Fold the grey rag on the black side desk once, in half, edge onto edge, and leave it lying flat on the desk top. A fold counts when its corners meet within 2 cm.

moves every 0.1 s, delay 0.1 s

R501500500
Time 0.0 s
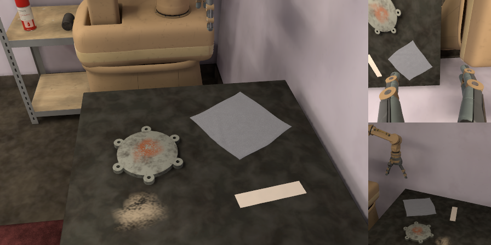C543 R515598458500600500490500599106t500437622i510562623m490562623e498532507

R501503498500494500500t500506500i500494500m500494500
R501507495500485500500t500512500i500489500m500489500
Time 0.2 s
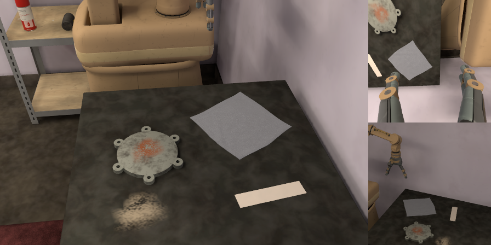C543 R515598457500600500486500599106t500438623i510561624m490561624e498532507

R501511493500478500500t500511500i500489500m500489500
R500513491500473500500t500510499i500490499m500490499
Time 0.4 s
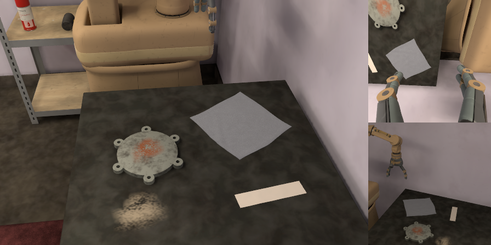C543 R515600456500600500470500596091t500447623i510552624m490552624e499532505

R500514490499470500500t500507499i500490499m500490499
R500516489499468500500t500506500i500489500m500489500
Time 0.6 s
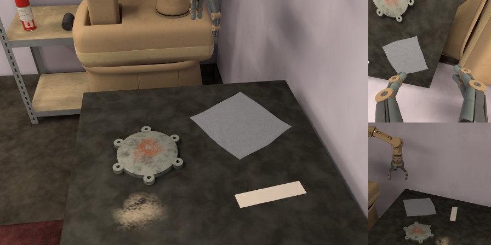C543 R514604454501600500449501586080t500452622i510546623m490546623e499533503

R500518489499465500500t500505500i500488500m500488500
R500518489499462500500t500506500i500488500m500488500
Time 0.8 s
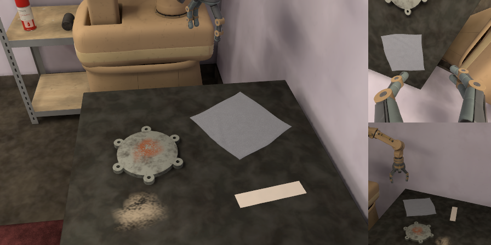C543 R514608451501600500429501570071t500455622i510540623m490540623e500534500

R500518490499460500500t500507500i500488500m500488500
R500519490499459500500t500508500i500488500m500488500
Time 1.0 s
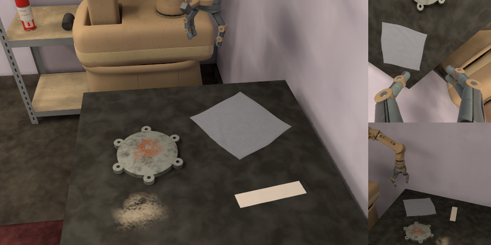C543 R514612449501600499411501546060t500458622i510533623m490533623e500536497

R500519489499457500500t500509500i500495500m500495500
R500519489498456500500t500509500i500495500m500495500
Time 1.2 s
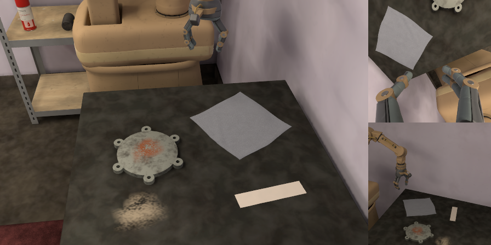C543 R514616447501600499401501515049t500463622i510527623m490527623e501537494

R500519490498455500500t500509500i500496500m500496500
R500519491498455501500t500504500i500499500m500499500
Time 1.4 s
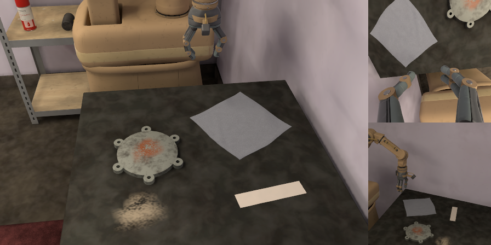C543 R513620445502600499402501481042t500469622i510525623m490525623e501539491

R500519491498455501500t500504499i500495499m500495499
R500519491498455500500t500503500i500498500m500498500
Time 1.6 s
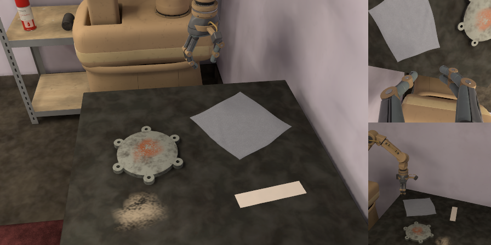C543 R513625443501600498414500449039t500471622i510524623m490524623e502541488

R500520492499455500500t500502500i500499500m500499500
R500520492499456501500t500506499i500496499m500496499
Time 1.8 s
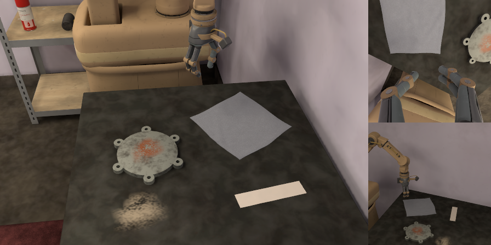C543 R513629441502600498436500423036t500473622i510523623m490523623e502543485

R500520493498457501500t500502500i500501500m500501500
R500520494498459501500t500503500i500498500m500498500
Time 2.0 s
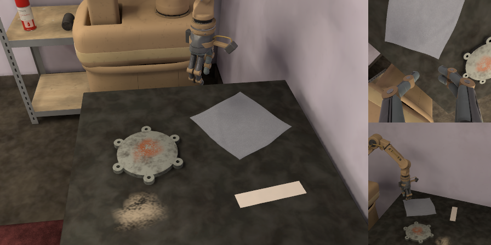C543 R513634439502600497464498407031t500475622i510521623m490521623e502546483

R500520494498461501500t500500501i500502501m500502501
R501520495498462501500
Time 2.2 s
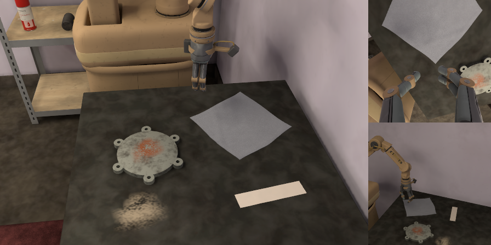C543 R512638438502600497493497400031t500476622i510522623m490522623e502548480

R501519496498464501500
R501517497499467501500
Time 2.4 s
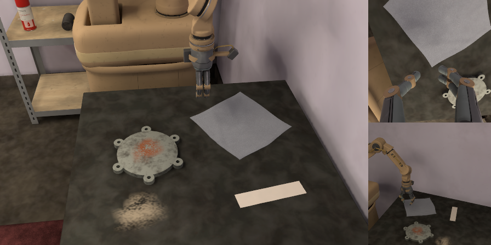C543 R512642437503600496520496402033t500475623i510523623m490523623e503551478

R500515498499471501500
R500514499499474500500
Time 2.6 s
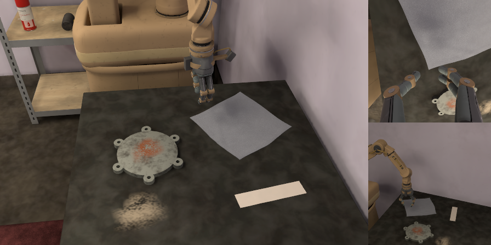C543 R512646436503600496542496409033t500475623i510523623m490523623e503553476

R501511499499480500500
R501509499499488501500
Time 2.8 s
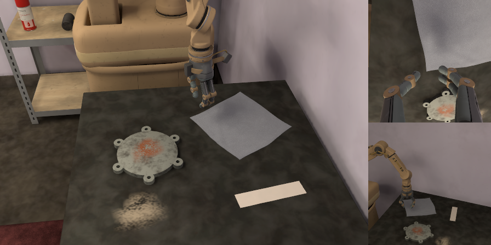C543 R512648436503600496556495417033t500475623i510523623m490523623e503554475

R501506500499495501500
hold
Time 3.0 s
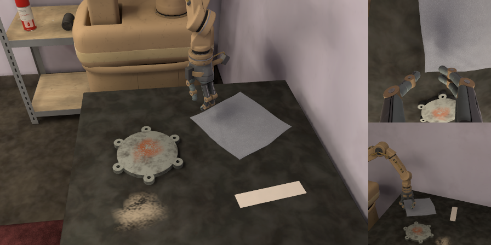C543 R512650436503600496560495420033t500475623i510523623m490523623e503555475

R501500501500500500500
hold
R501500500
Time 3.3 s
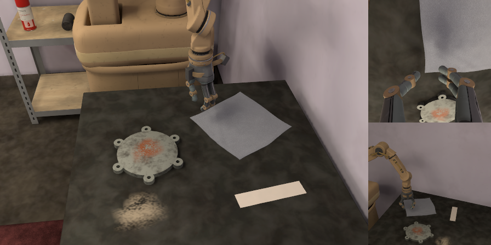C543 R512650436503600496560495420033t500475623i510523623m490523623e503555475

hold
R501501500
R503507499
R504513497
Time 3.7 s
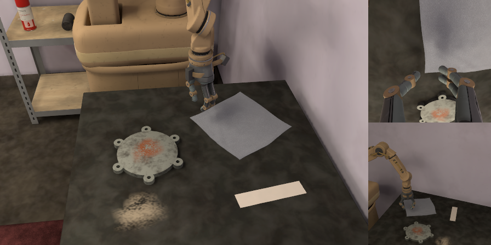C543 R513651436503600496560495420033t500475623i510523623m490523623e504556474

R503516498
R502516499
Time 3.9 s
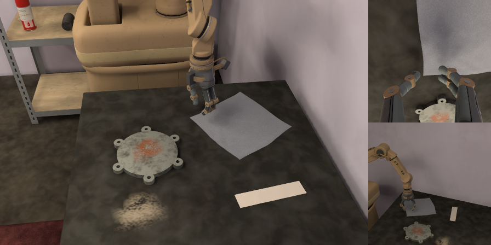C543 R513655435503600496560495420033t500475623i510523623m490523623e504559473

R502515500
R501512500
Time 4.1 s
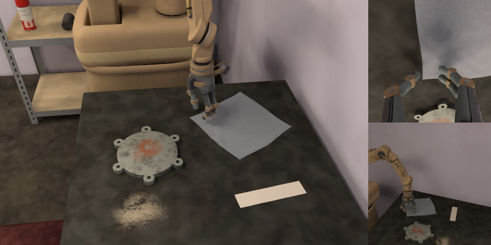C543 R513658435503600496560495420033t500475623i510523623m490523623e504561471

R501507500
hold
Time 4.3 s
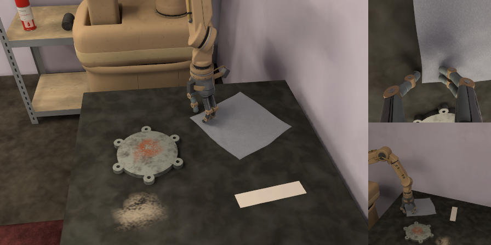C543 R513660435503600496560495420033t500475623i510523623m490523623e505562471

hold
R501502500
R501503500
hold
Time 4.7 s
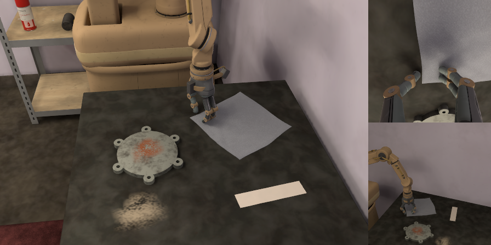C543 R513660435503600496560495420033t500476622i510523623m490523623e505563471

R501503500
hold
hold
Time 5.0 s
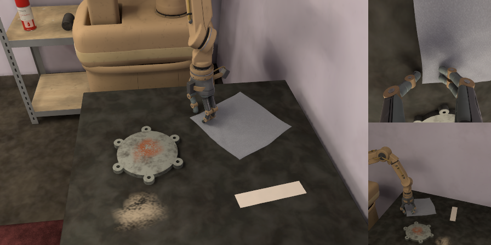C543 R513660435503600496560495420032t500476622i510523623m490523623e505563471

R502503499t500505500i500494500m500494500
R503503498
R504503497i500494500m500494500
R504503496t500505500i500494500m500494500
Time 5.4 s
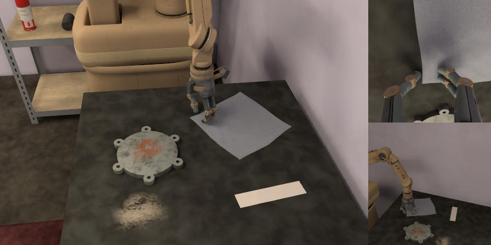C543 R513660435502600496560496420027t500477622i510519623m490519623e505563471

R504503496t500505500i500494500m500494500
R504503496t500505500i500494500m500494500
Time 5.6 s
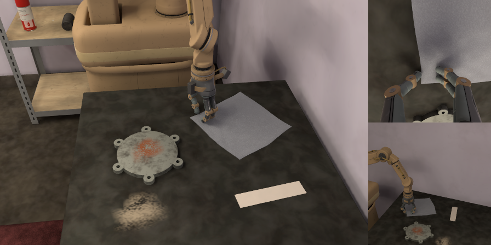C543 R514660434502600496560496420023t500478622i510516624m490516624e505563470

R503503496t500505500i500494500m500494500
R503503496t500505500i500494500m500494500
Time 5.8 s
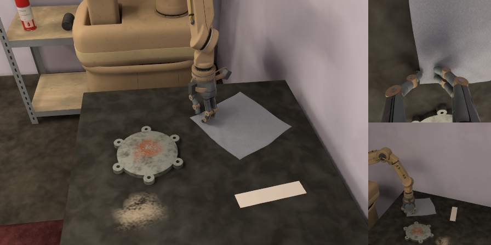C543 R514660434502600496560496420018t500480622i510512624m490512624e505564470

R503503496t500505500i500494500m500494500
R503503497t500505500i500494500m500494500
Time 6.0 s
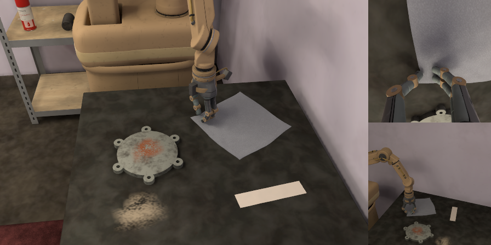C543 R515660433503600496560495420013t500481622i510509624m490509624e505564470

R504503497t500506500i500494500m500494500
R504503496i500493499m500493499
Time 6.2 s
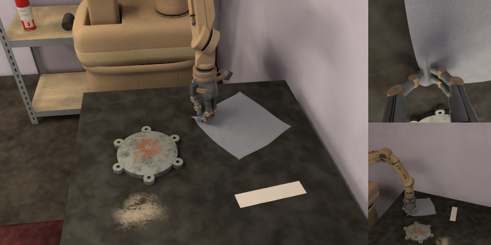C543 R515660433503600496560495420008t500483623i510506624m490506624e506565470

R503503496t500506499i500494499m500494499
R503503497t500506500
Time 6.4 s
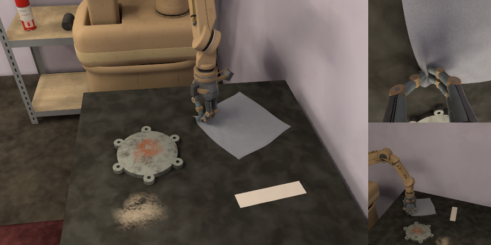C543 R516660432503600496560495420002t500485623i510502623m490502623e506565470

hold
R502502498t500505500
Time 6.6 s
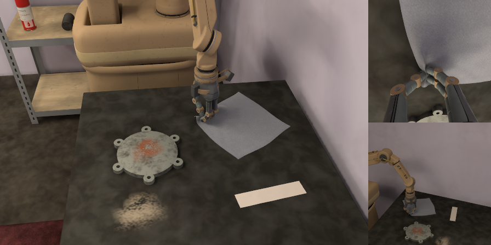C543 R516660432503600496560495420000t500487623i510500623m490500623e506565470

R503495497501500500500t500506500
R504488495502500501500t500507499
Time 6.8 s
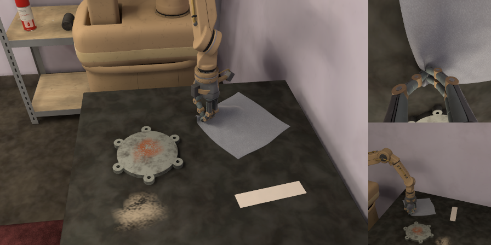C543 R516660432503600496560495420000t500489623i510500623m490500623e506565470

R505484493502500502500t500508499
R507484492502500502500t500506497i500496498m500496498
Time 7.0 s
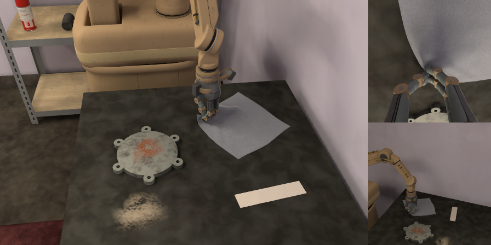C543 R517657430502600498560498420000t500490624i510501624m490501624e507565470

R505490495t500510495i500492496m500492496
R502497498501500501500t500514493i500488495m500488495
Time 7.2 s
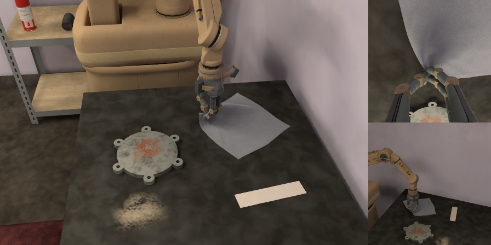C543 R518653429500600500560499420000t500491624i510501624m490501624e507565470

Rm500489495
Rt500514493i500489495
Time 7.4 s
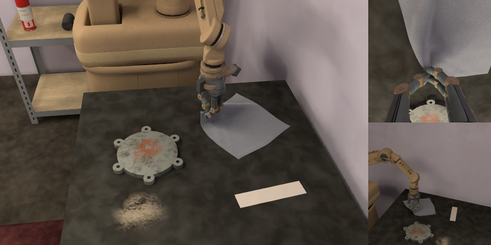C543 R518653428500600500560500420000t500491623i510501624m490501624e507565470

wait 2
R502501500
hold
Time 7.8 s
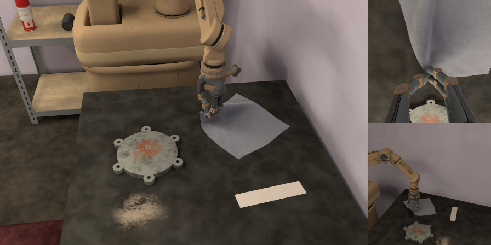C543 R518653428500600500560500420000t500491623i510500624m490500624e507566470

hold
hold
R507497492497500499500
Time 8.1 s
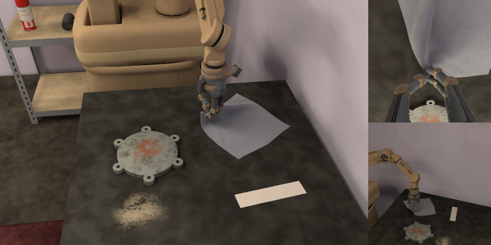C543 R519653428500600500560500420000t500491623i510500624m490500624e507566470

R513495484495500498500
R517495479494500497500
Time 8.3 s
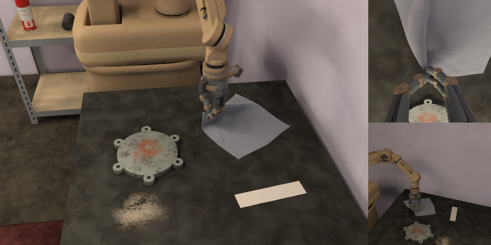C543 R521652425501600497560497420000t500491623i510500624m490500624e508567470

R519497476492500497500
R519501475491500497500
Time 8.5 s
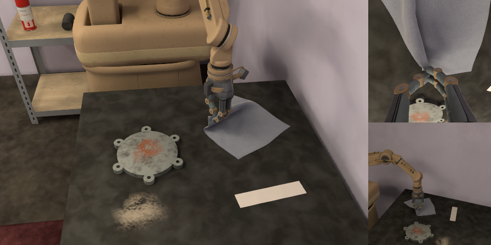C543 R525651419503600491560491420000t500491623i510500624m490500624e510570469

R519505475491500497500
R518509476491500497500
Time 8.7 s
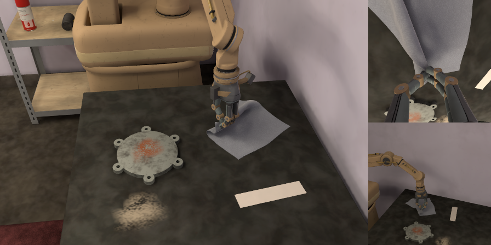C543 R529652414505599485559485421000t500491623i510500624m490500624e511574468

R517512478491500497500
R514513482492500497500
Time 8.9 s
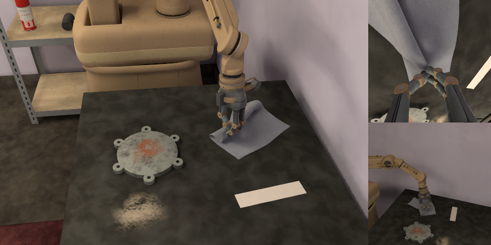C543 R532655409507597479559478422000t500491623i510500624m490500624e512580468

R510513487493500497500
R505508493
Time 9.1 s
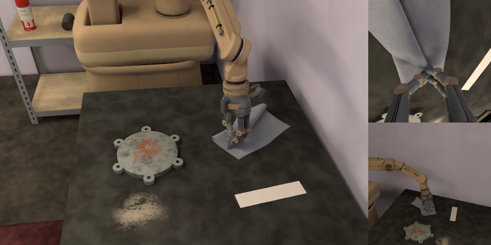C543 R535658406509596474558473423000t500491623i510500624m490500624e513584467

hold
hold
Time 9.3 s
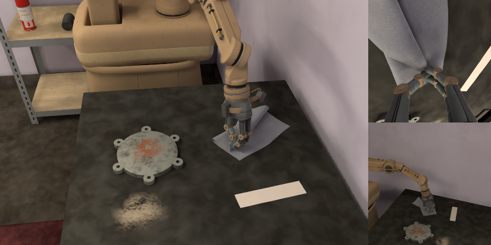C543 R535658405510596473558472424000t500491623i510500624m490500624e513585467

hold
Rt500512494i500493496m500492496
Rt500501497i500505498m500505498
Rt500489499i500518500m500518500
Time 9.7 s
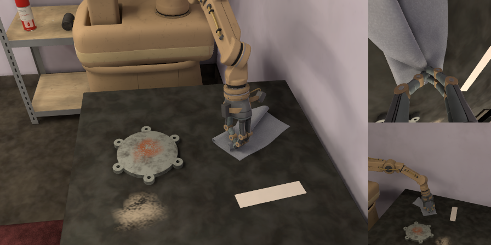C543 R535658405510596473558472424000t500491623i510501623m490501623e513585467

Rt500485500i500522500m500522500
Rt500486500i500519500m500519500
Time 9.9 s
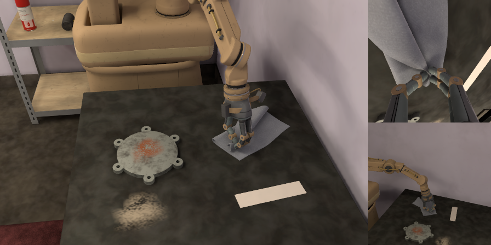C543 R535658405510596473558472424015t500483622i510513623m490513623e513585467

hold
Rt500497500i500505500m500505500
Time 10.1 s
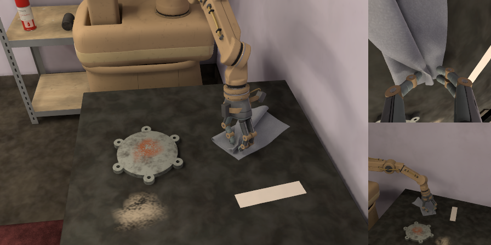C543 R535658405510596473558472424030t500477622i510522623m490522623e513585467

Rt500498500
R502494503501501500500
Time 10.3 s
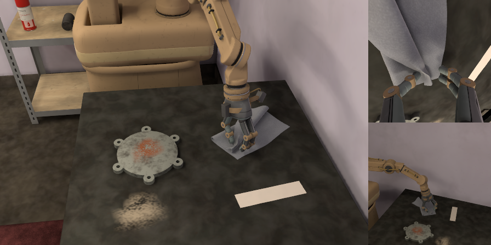C543 R535658405510596473558472424032t500476622i510523623m490523623e513585467

R503483507503502501500
R506477517505502501500
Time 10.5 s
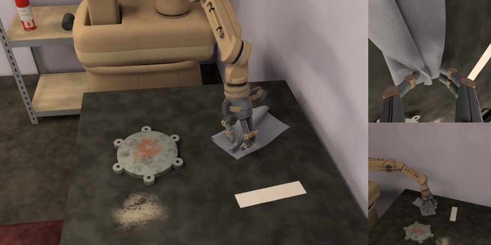C543 R535655406509596475557474422034t500475622i510524623m490524623e513582468

R510478531506503501500
R512485542507504502500t500501500
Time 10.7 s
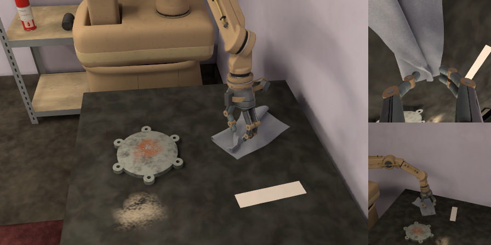C543 R537650412508597478556478420034t500475622i510524623m490524623e515573470

R514494548508504502500
R514501548509504502500
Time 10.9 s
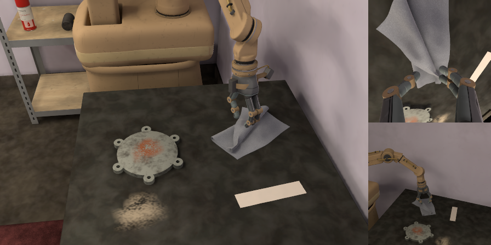C543 R540648423506598483554483417033t500476622i510524623m490524623e517566474

R514506546509504502500
R512508539507503502500
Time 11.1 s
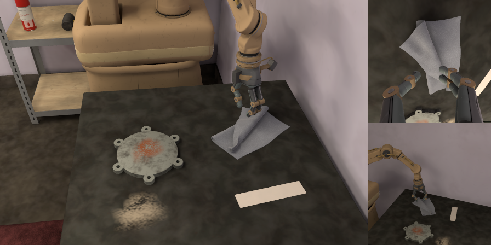C543 R543650433504599489551489415033t500476622i510524623m490524623e519562477

R509508530506503501500
R506506519505502501500
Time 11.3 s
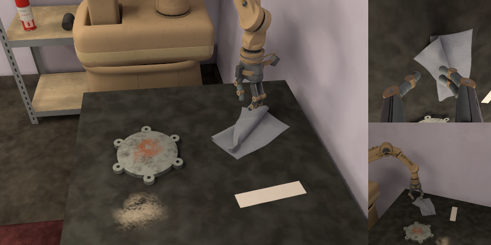C543 R545651439503600493549493413033t500476622i510524623m490524623e521561478

R503503508
hold
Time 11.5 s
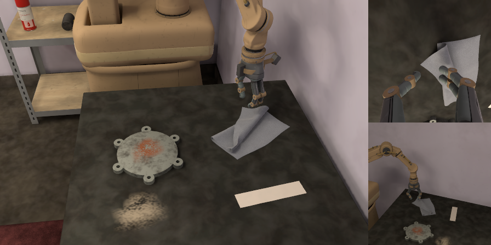C543 R546652442502600495549495413033t500476622i510524623m490524623e522562479

hold
R500505503500501500500
R499511506500502500500
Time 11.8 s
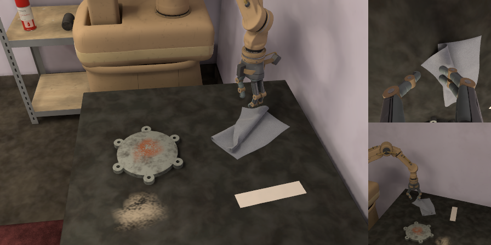C543 R546652442502600495549495413033t500476622i510524623m490524623e522562479

R500514506
R500515504500501500500
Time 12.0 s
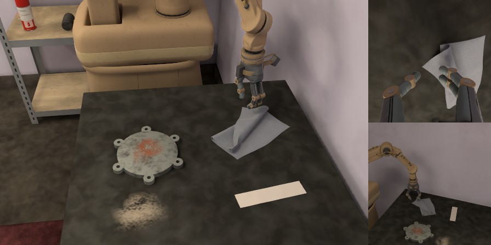C543 R545655443502600495548495412033t500476622i510524623m490524623e523563478

R500514501500501500500
R500512500
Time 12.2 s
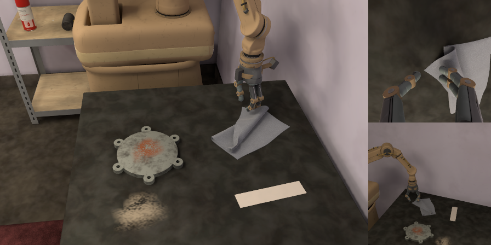C543 R545658444502600495547495412033t500476622i510524623m490524623e523565478

R501507500
R501503501
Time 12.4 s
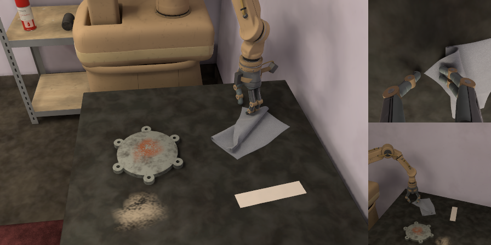C543 R545660444502600496547495412033t500477621i510524623m490524623e523566477

Rt500499501
hold
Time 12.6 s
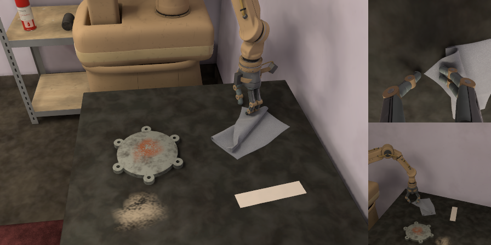C543 R545660444502600496547495412032t500477621i510524623m490524623e523566477

Rt500500501i500497500m500497500
R502503499t500503501i500495500m500495500
R503504497i500495500m500495500
R503504496t500504501i500495500m500495500
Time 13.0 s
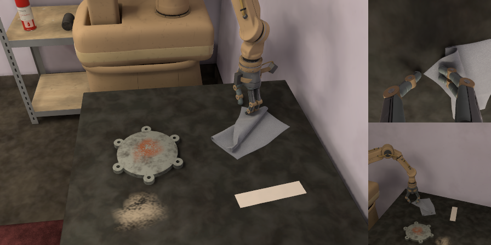C543 R545660444502600496547496412029t500477622i510521623m490521623e523566477

R503504496i500495500m500495500
R504504495i500495500m500495500
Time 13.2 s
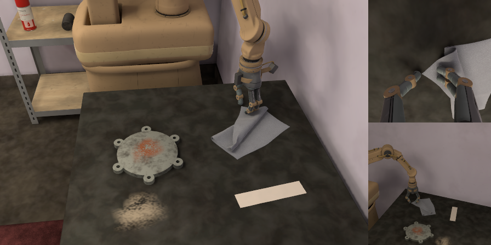C543 R545660444502600496547496412027t500476623i510518623m490518623e523567477

R504505495t500506500i500495500m500495500
R503505495t500506499i500495500m500495500
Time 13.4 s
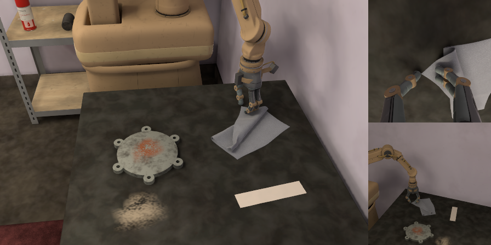C543 R546660443502600496547496412024t500477623i510515623m490515623e524567477

R503505495i500495500m500495500
R503505495i500495500m500495500
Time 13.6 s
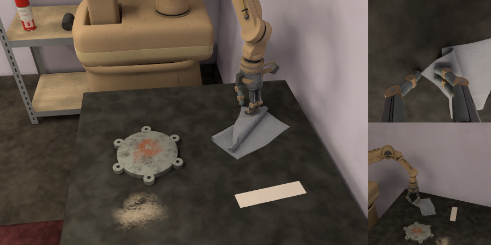C543 R546660442502600496547496412021t500477623i510512623m490512623e524568477

R503504495i500495500m500495500
R504504494t500505500i500495500m500495500
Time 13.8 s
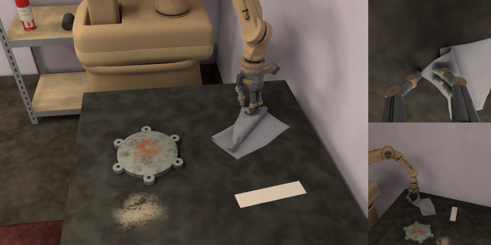C543 R546660442502600496547496412017t500478622i510510623m490510623e524568476

R503504495t500505500i500495500m500495500
R503504496i500495500m500495500
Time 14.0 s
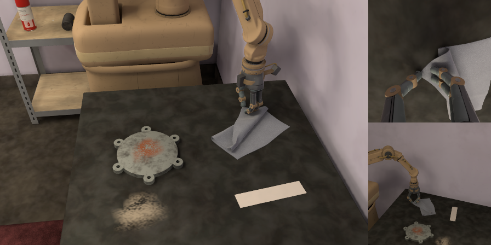C543 R547660441502600496547496412013t500479622i510507623m490507623e524569476

R503504495t500505500i500495500m500495500
Rt500505500i500495500m500494500
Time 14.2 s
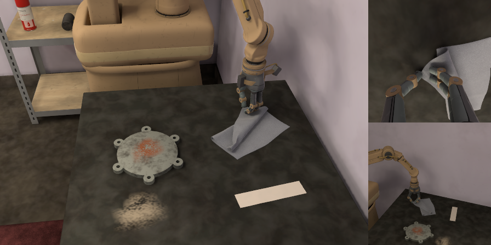C543 R547660441502600496547496412009t500480622i510504623m490504623e524569476

R502503497t500505500i500496500
R503497497501500500500t500506500
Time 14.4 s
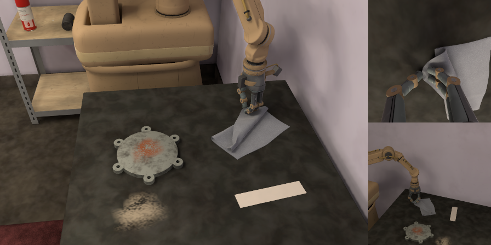C543 R547660440502600496547496412006t500481623i510501623m490501624e524569476

R504489496502500501500t500506500
R506483495502500501500t500506500
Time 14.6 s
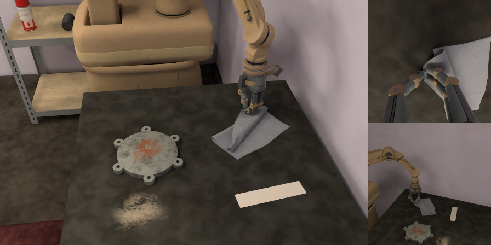C543 R548659440502600498547497412000t500485623i510500623m490499623e524569476

R507483495502500501500t500506500
R505490497502500501500t500506500
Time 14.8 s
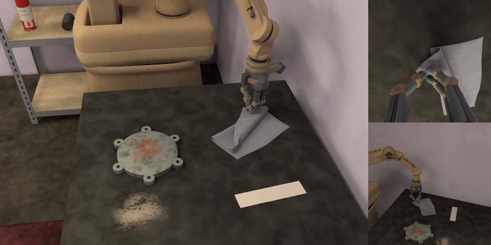C543 R549655438501600499547499412000t500488623i510499623m490499623e524569476

Rt500506500
R501500499t500506500i500501500m500502500
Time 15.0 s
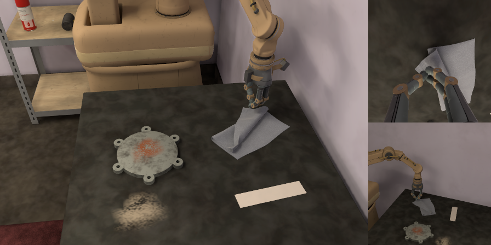C543 R550653438500600500547500412000t500491623i510500623m490499624e524570476

Rt500502499i500502499m500502499
R501500500i500502499m500502499
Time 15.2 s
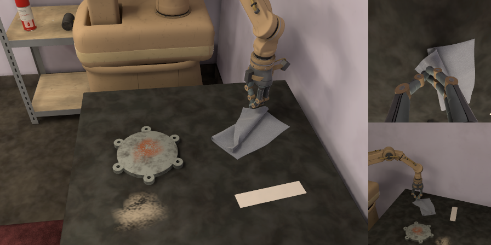C543 R550653438500600500547500412000t500493623i510501624m490501624e524570476

hold
Rt500510495i500494497m500494497
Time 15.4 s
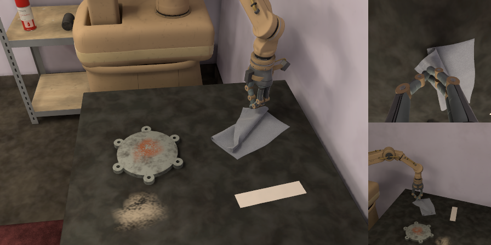C543 R550653438500600500547500412000t500493622i510502623m490502623e524570476

Rt500512494i500492496m500492496
R500500501t500509496i500494497m500494497
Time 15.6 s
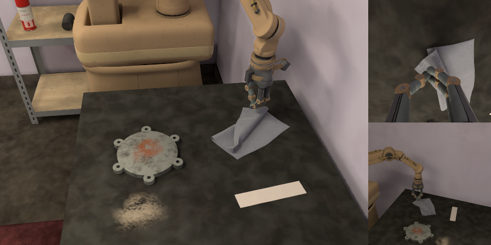C543 R550653438500600500547500412000t500496621i510501622m490501623e524570476

R497501501t500496499i500506500m500506500
R496501502499501500500t500482501i500519501m500518501
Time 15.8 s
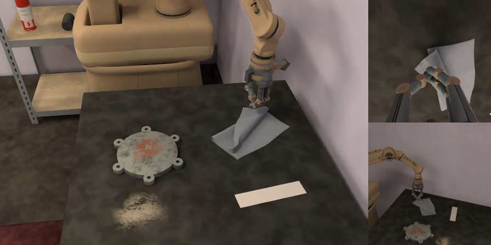C543 R549653438500600500547500412000t500496621i510502622m490502622e524570476

R496500502t500477501i500520501m500519501
R496500503i500520501m500520501
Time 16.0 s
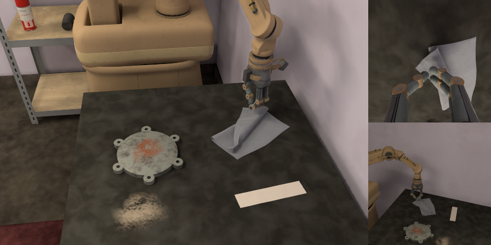C543 R548653438500600499546499411017t500483622i510514623m490513623e523568476

R496501503499501500500m500513500
R496501504
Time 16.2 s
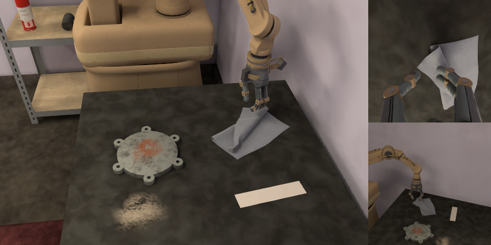C543 R547653439500600499545499411035t500474622i510523623m490523624e523567477

R497502504t500499500
R498503504500501499500
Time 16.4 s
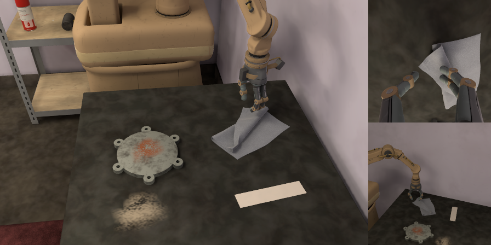C543 R547654440500600499545498411038t500473622i510526623m490526623e523566477

R499504504499501499500
R499504504499501500500
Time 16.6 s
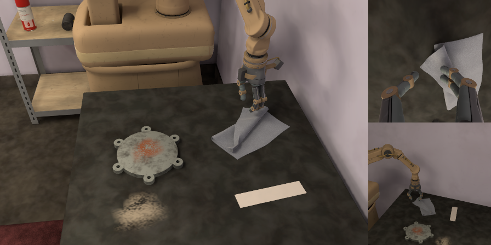C543 R546655441501600498544497410039t500473622i510526623m490526623e523565477

R499504503
R499504503
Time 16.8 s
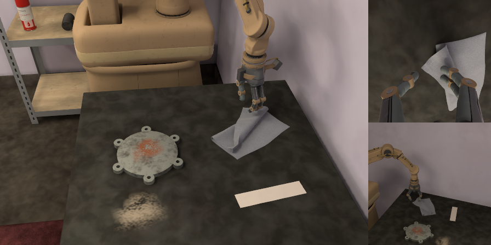C543 R546655441501600497544497410039t500473622i510526623m490526623e523565477

R499505502
R500505502
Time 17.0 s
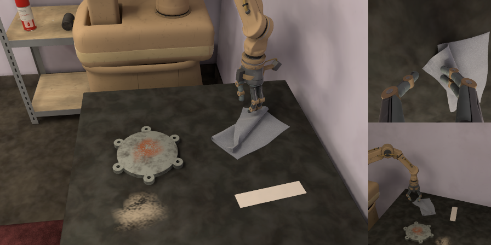C543 R546656442501600497544497410039t500473622i510526623m490526623e523565477

R500505502
R500505503
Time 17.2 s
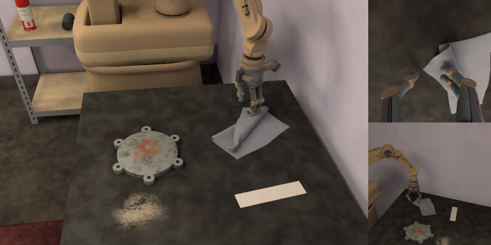C543 R546658442501600498544497410039t500473622i510526623m490526623e523566477

R499505503
R499504503
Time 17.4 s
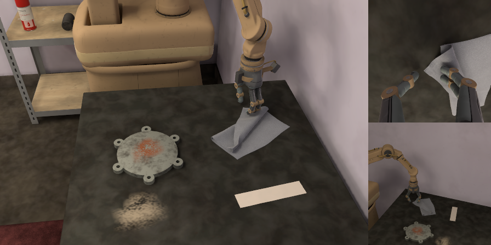C543 R545659443501600498544497410039t500473622i510526623m490526623e523566477

R499504502499500500500
R500505502
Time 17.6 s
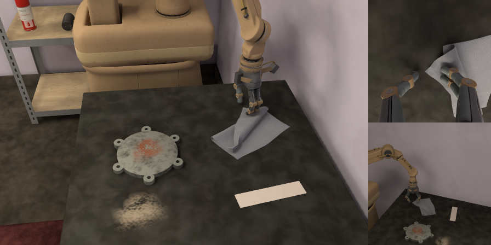C543 R545660443501600497544497410039t500473622i510526623m490526623e523566477

R500505502
R500505501
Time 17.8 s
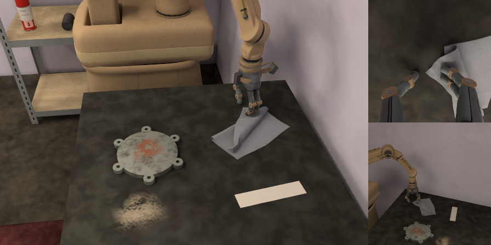C543 R545660444501600497544496410038t500474622i510526623m490526623e523566477

hold
hold
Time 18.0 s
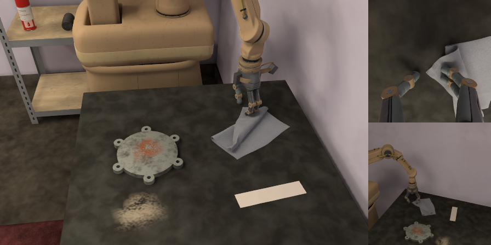C543 R545660444501600497544497410038t500474621i510527623m490526623e523566477

R501504498t500503501i500495500m500495500
R502504497
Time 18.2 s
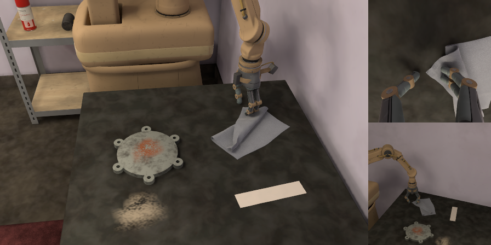C543 R545660444501600497544497410038t500474622i510526623m490526623e523566477

R502504497i500495500m500495500
R503504496t500505500i500495500m500495500
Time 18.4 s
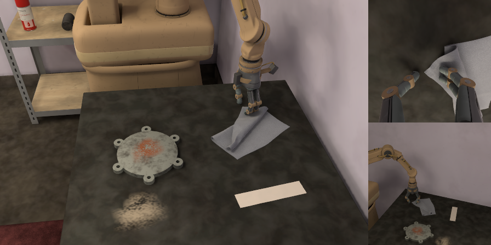C543 R545660444501600497544497410034t500474622i510523623m490522623e523567477

R503504495i500495500m500495500
R503505495i500495500m500495500
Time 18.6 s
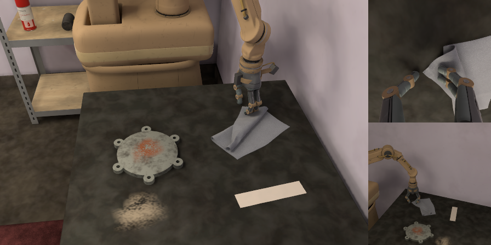C543 R545660443501600498544497410032t500473622i510520623m490519623e523567477

R503504495i500495500m500495500
R503504495i500495500m500495500
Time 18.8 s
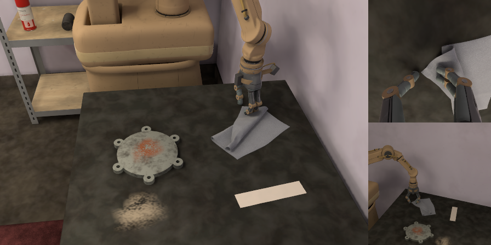C543 R545660443501600498544497410029t500474622i510517623m490517623e523568476

R503504495i500495500m500495500
R503504495t500501500i500495500m500495500
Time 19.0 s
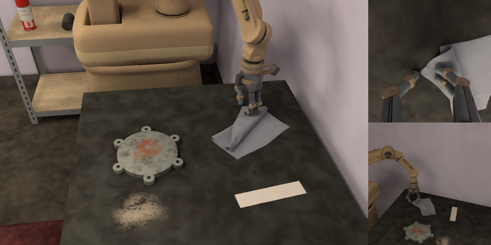C543 R546660442501600498544498410026t500474622i510514623m490514623e524568476

R503504495i500495500m500495500
R503505495t500501500i500495500m500495500
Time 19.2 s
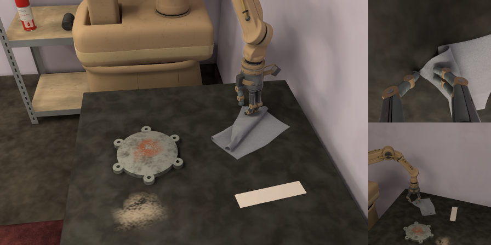C543 R546660441501600498544497410025t500472622i510512623m490511623e524569476

R503505495t500501500i500495500m500495500
Rt500501500i500495500m500495500
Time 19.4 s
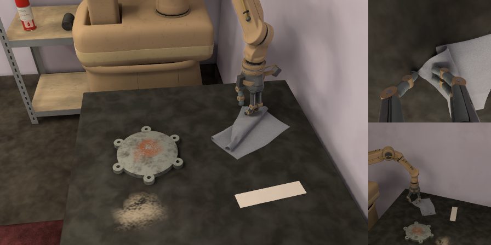C543 R546660441501600498544498410024t500470622i510509623m490508623e524570476

R503504495t500501500i500495500m500495500
R503504495t500501500i500495500m500495500
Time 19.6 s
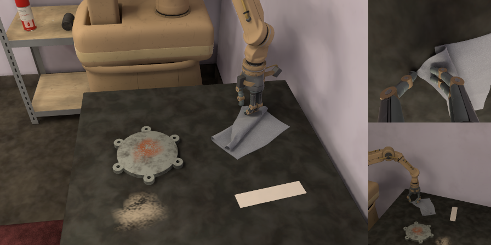C543 R547660440501600498544497410023t500468622i510506623m490505623e524570476

Rt500501500i500495500m500495500
Rt500501500i500495500m500495500
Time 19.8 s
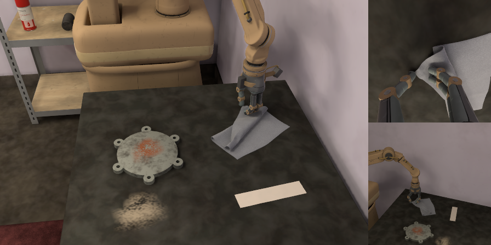C543 R547660440501600498544497410022t500466622i510503623m490502623e524570476

Rt500503500i500499500m500499500
Rt500508499i500497498m500497498
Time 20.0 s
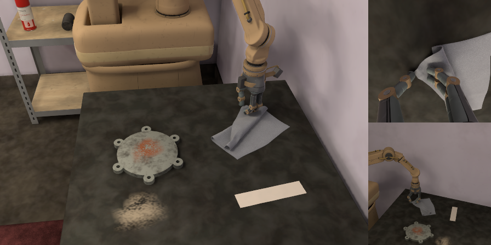C543 R547660440501600497544497410020t500466622i510501623m490500623e524570476

Rt500513498i500495497m500495497
Rt500515497i500494496m500494496
Ri500495498
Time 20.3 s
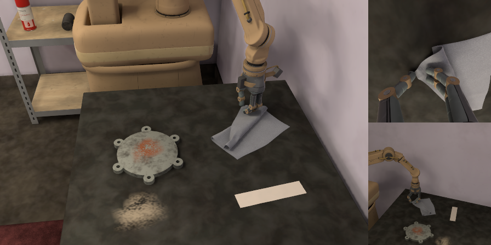C543 R547660440501600498544497410012t500471621i510498621m490497621e524570476

Rt500509499i500495499m500495499
hold
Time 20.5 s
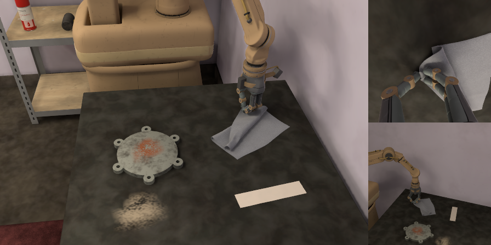C543 R547661439501600497544497410002t500478620i510495620m490494619e524570476

R501502499t500505500i500496499m500496500
Rt500505499
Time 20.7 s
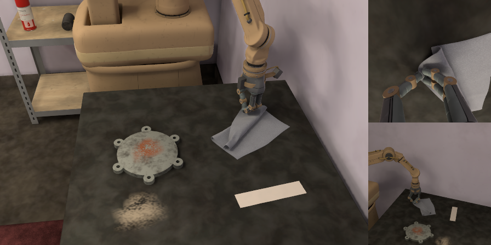C543 R547661440501600497544497410000t500480620i510493620m490493620e524570476

Rt500506499
R501502499
R501501499
R501500499
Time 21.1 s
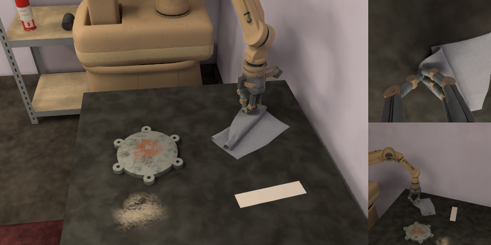C543 R547660439501600497544497410000t500481620i510493620m490492620e524570476

R501500499
R501499499
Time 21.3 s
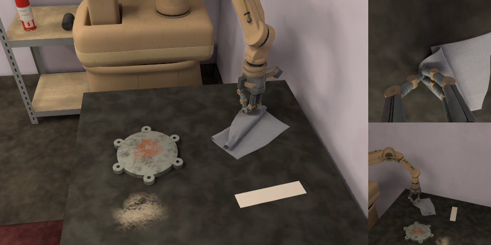C543 R547660439501600497544497410000t500481620i510493620m490493620e524570476

R501498500
R502494499501500500500
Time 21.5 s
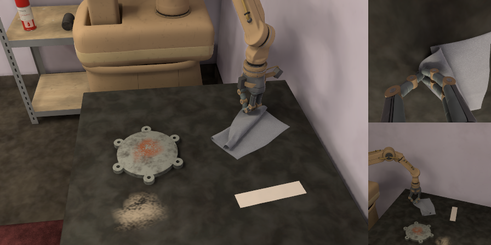C543 R547660439501600497544497410000t500481620i510493620m490493621e524570476

R503489498
R505486496502500501500
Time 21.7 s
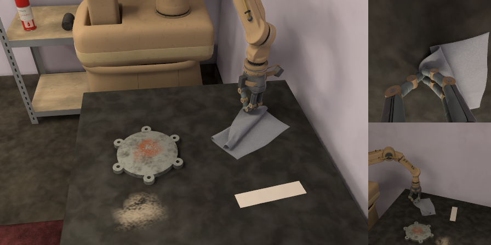C543 R548658439501600498544497410000t500481620i510493620m490493621e523569476

R507485495
R506490496502500501500
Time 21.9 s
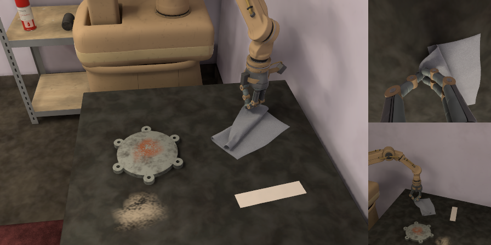C543 R549654438500600499544499410000t500481620i510493620m490493621e524570476

R503496498
hold
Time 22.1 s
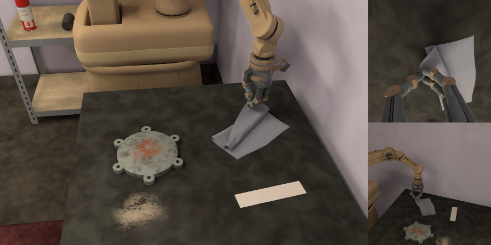C543 R550653437500600500544500410000t500481620i510493620m490493621e524570476

hold
R508496496498492499500
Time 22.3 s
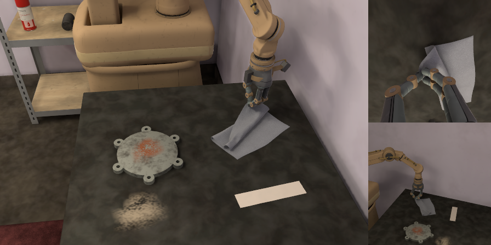C543 R550653437500600500544500410000t500481620i510493620m490493621e524571476

R515492491495483497500
R520494487493477496500
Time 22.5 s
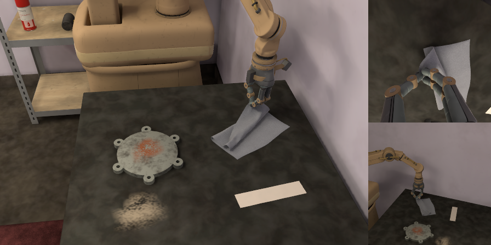C543 R553651435502600497555497416000t500481620i510493620m490493621e525571476

R523497486492474496500
R523500485491471497500
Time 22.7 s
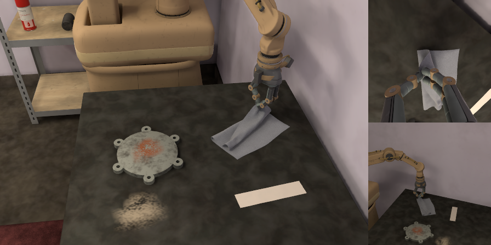C543 R557651432506600492570490429000t500481620i510493620m490493621e526573476

R523505485490470497500
R522510486490470498500
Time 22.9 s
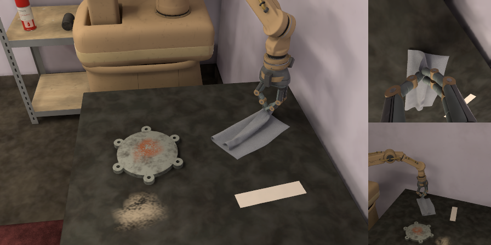C543 R562652428510599487584484448000t500481620i510493620m490493621e527577476

R519514488489472499500
R514515491490476499500
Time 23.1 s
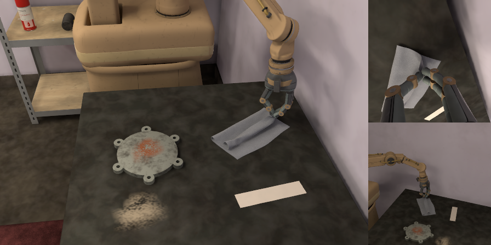C543 R567655426514597482593481468000t500481620i510493620m490493621e528582476

R510514494492481500500
R505508497495490500500
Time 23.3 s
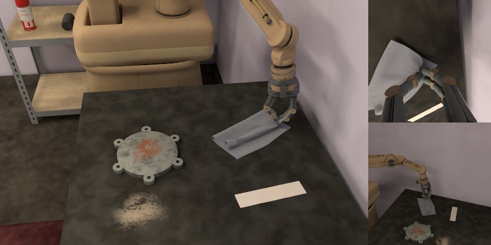C543 R569658424517596478596479484000t500482620i510493620m490493621e529584476

R502503499498497500500
hold
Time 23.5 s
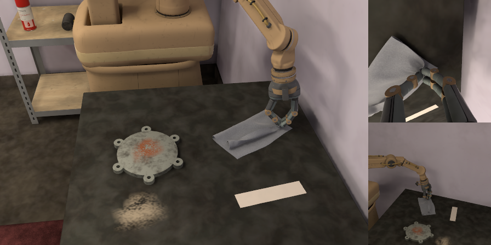C543 R569658424518596477597479487000t500482620i510493620m490493621e529585476

hold
hold
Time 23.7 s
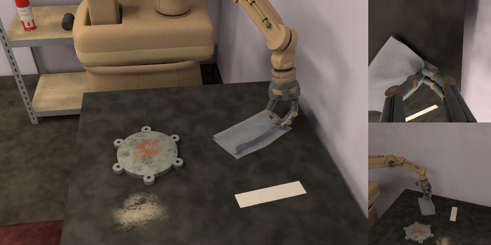C543 R569658424518596477597479487000t500482620i510493620m490493621e529585476

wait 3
R501499500i500498499m500499499
R502499500t500502500i500508502m500508501
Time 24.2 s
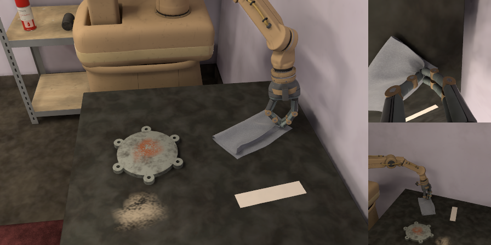C543 R569658424518596477597479487000t500482620i510493620m490493621e529585476

R502500500t500497501i500522503m500522503
R502500500t500494502i500526503m500529503
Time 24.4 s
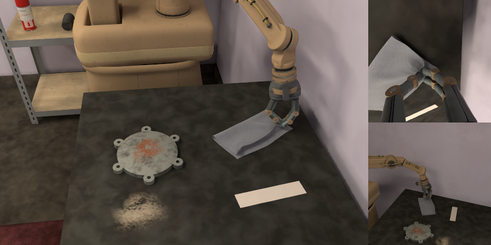C543 R570658424518596477597479487003t500482621i510500622m490500622e529585476

R502500500i500523502
R503499500t500496501m500514500
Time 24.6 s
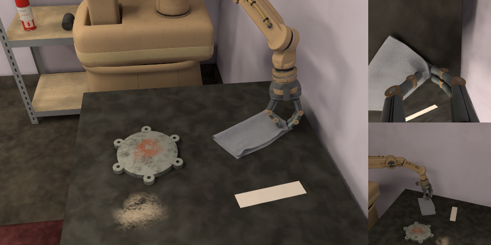C543 R570658424518596477597479487024t500478622i510516623m490517624e529586476

hold
R502500500
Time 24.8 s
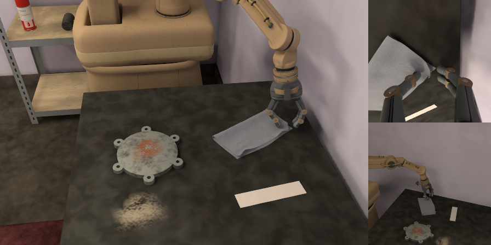C543 R570658424518596477597479487031t500476622i510522624m490522623e529586476

R502500500
R502500500
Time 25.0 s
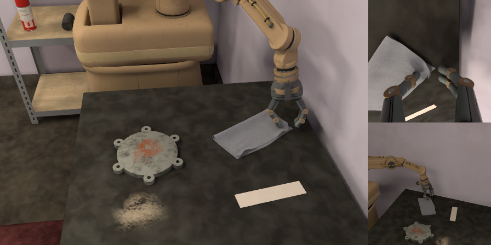C543 R571658424518596477597479487033t500476622i510523624m490523623e529587476

hold
hold
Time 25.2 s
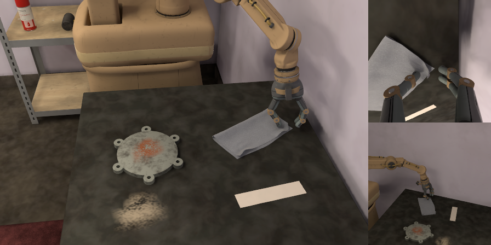C543 R571658424518596477597479487033t500476622i510523624m490523623e529588477

hold
R503498499500500497500
R506496497500500493500
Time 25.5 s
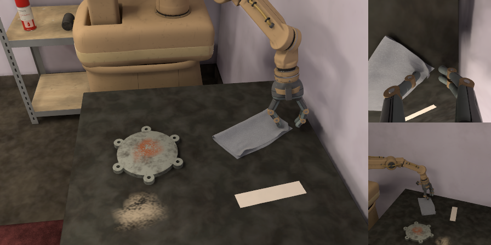C543 R571658424518596477597478487033t500476622i510523624m490523623e529587476

R508495496501500491500
R508495497501501490500
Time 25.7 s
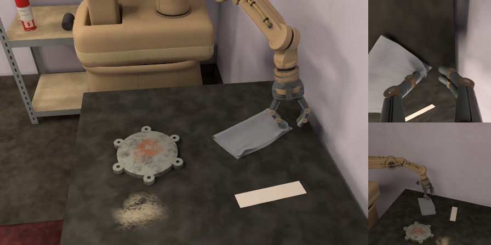C543 R573657423524594477595473487033t500476622i510523624m490523623e528586476

R507496498501501489500
R507497498501501489500
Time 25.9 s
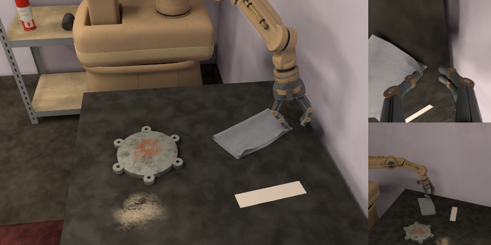C543 R574656422531592478593465486033t500476622i510523624m490523623e527584475

R508500498501501490500
R507502498501501492500
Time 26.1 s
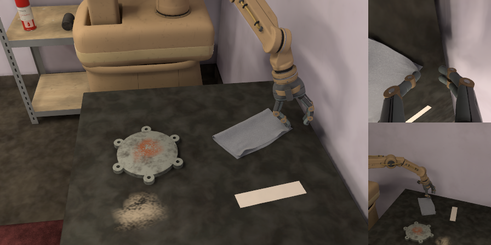C543 R576655422538590478589458485033t500476622i510523624m490523623e526584474

R506505499500500496500
R504507499
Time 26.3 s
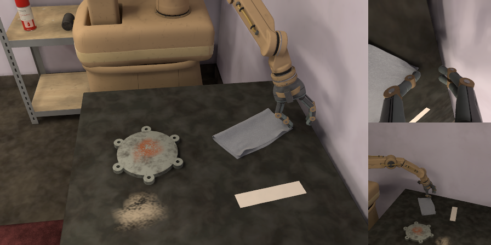C543 R577656421543588478587454484033t500476622i510523624m490523623e526585474

R503505500
hold
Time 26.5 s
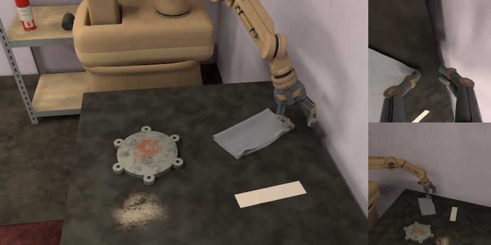C543 R578657421543588478587453484032t500476622i510523624m490523623e526587474

hold
hold
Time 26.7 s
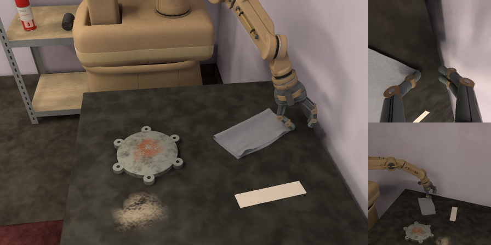C543 R578657421543588478587453484032t500477622i510523624m490523623e526587474

R500492500
R500483501
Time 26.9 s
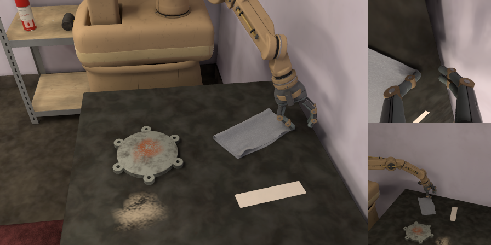C543 R578656421543588478587454484032t500476622i510523624m490523623e526586474

R499480501
R498482502
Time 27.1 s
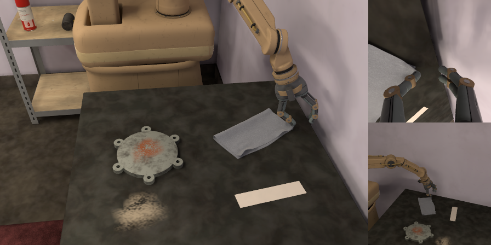C543 R578651421543588478587453484033t500476622i510523624m490523623e526581474

R499489502
R500496501
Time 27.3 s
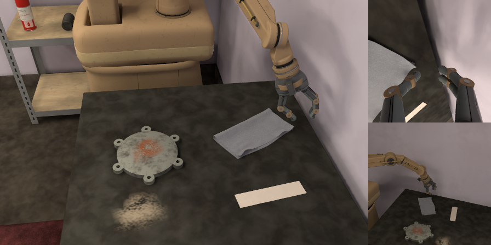C543 R577649422543588478587453484033t500476622i510523624m490523623e526578475

hold
hold
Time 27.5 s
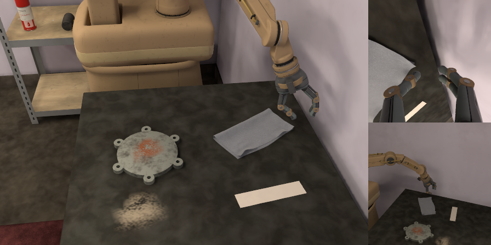C543 R577649422543588478587453484033t500476622i510523624m490523623e526578475

R496491505501500503500t500498500i500503500m500502500
R491481512503500506500t500492500i500508500m500508500
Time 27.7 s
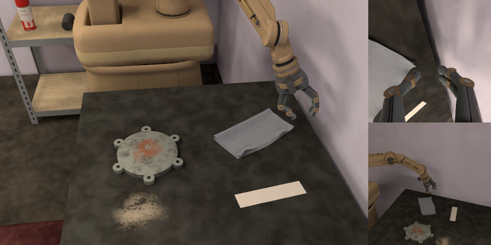C543 R577647423542588479588455484033t500476622i510523624m490524623e525576475

R485475519505500509500t500487500i500513500m500513500
R479472525506500512500
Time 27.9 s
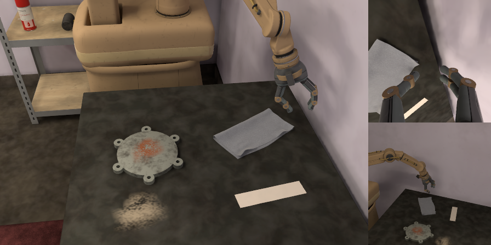C543 R574642427536591482590461483046t500469622i510529624m490530623e525569477

R474472531507500515500
R472474534508500516500
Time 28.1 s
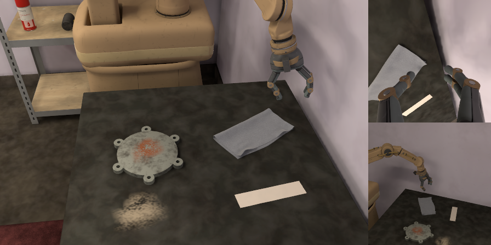C543 R568636433526595486594471481057t500464622i510535624m490535623e524561480

R472477535508500516500
R473481533508500515500t500499500
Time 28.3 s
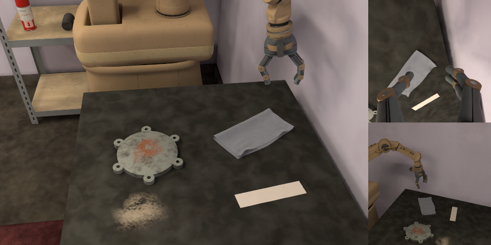C543 R561630441515598492596483480058t500463622i510536624m490536623e523554484

R477486527507500513500
R483490520506500511500
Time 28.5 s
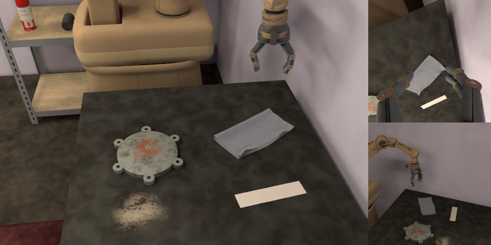C543 R556627447506600497598493479059t500463622i510536624m490536623e521550487

R491495511504500507500
R497499504
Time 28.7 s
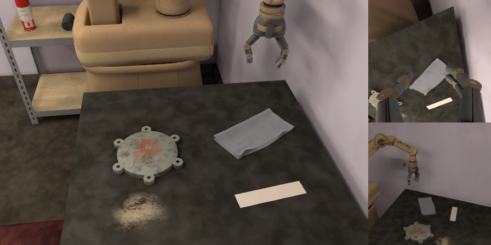C543 R554626450501600500598499479059t500462622i510536624m490536623e521550488

R500500501
hold
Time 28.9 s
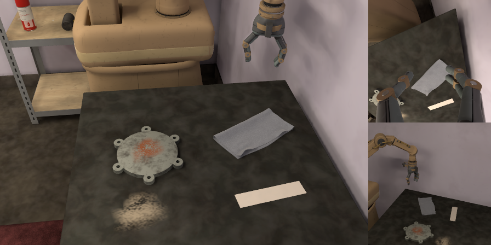C543 R553626450500600500598500479059t500462622i510536624m490536623e521550488

hold
hold
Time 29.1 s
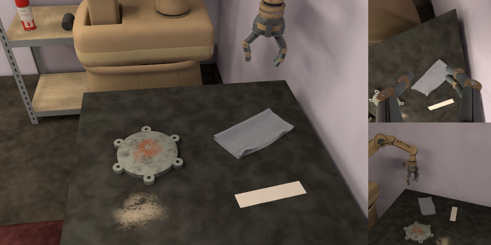C543 R553626450500600500598500479059t500462622i510536624m490536623e522550488

hold
hold
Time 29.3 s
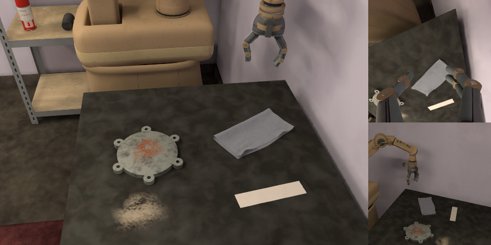C543 R553626450500600500598500479059t500462622i510536624m490536623e522550488

hold
hold
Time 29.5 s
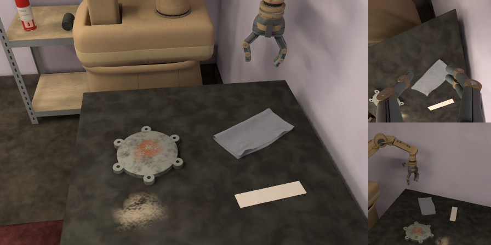C543 R553626450500600500598500479059t500462622i510536624m490536623e522550488

done
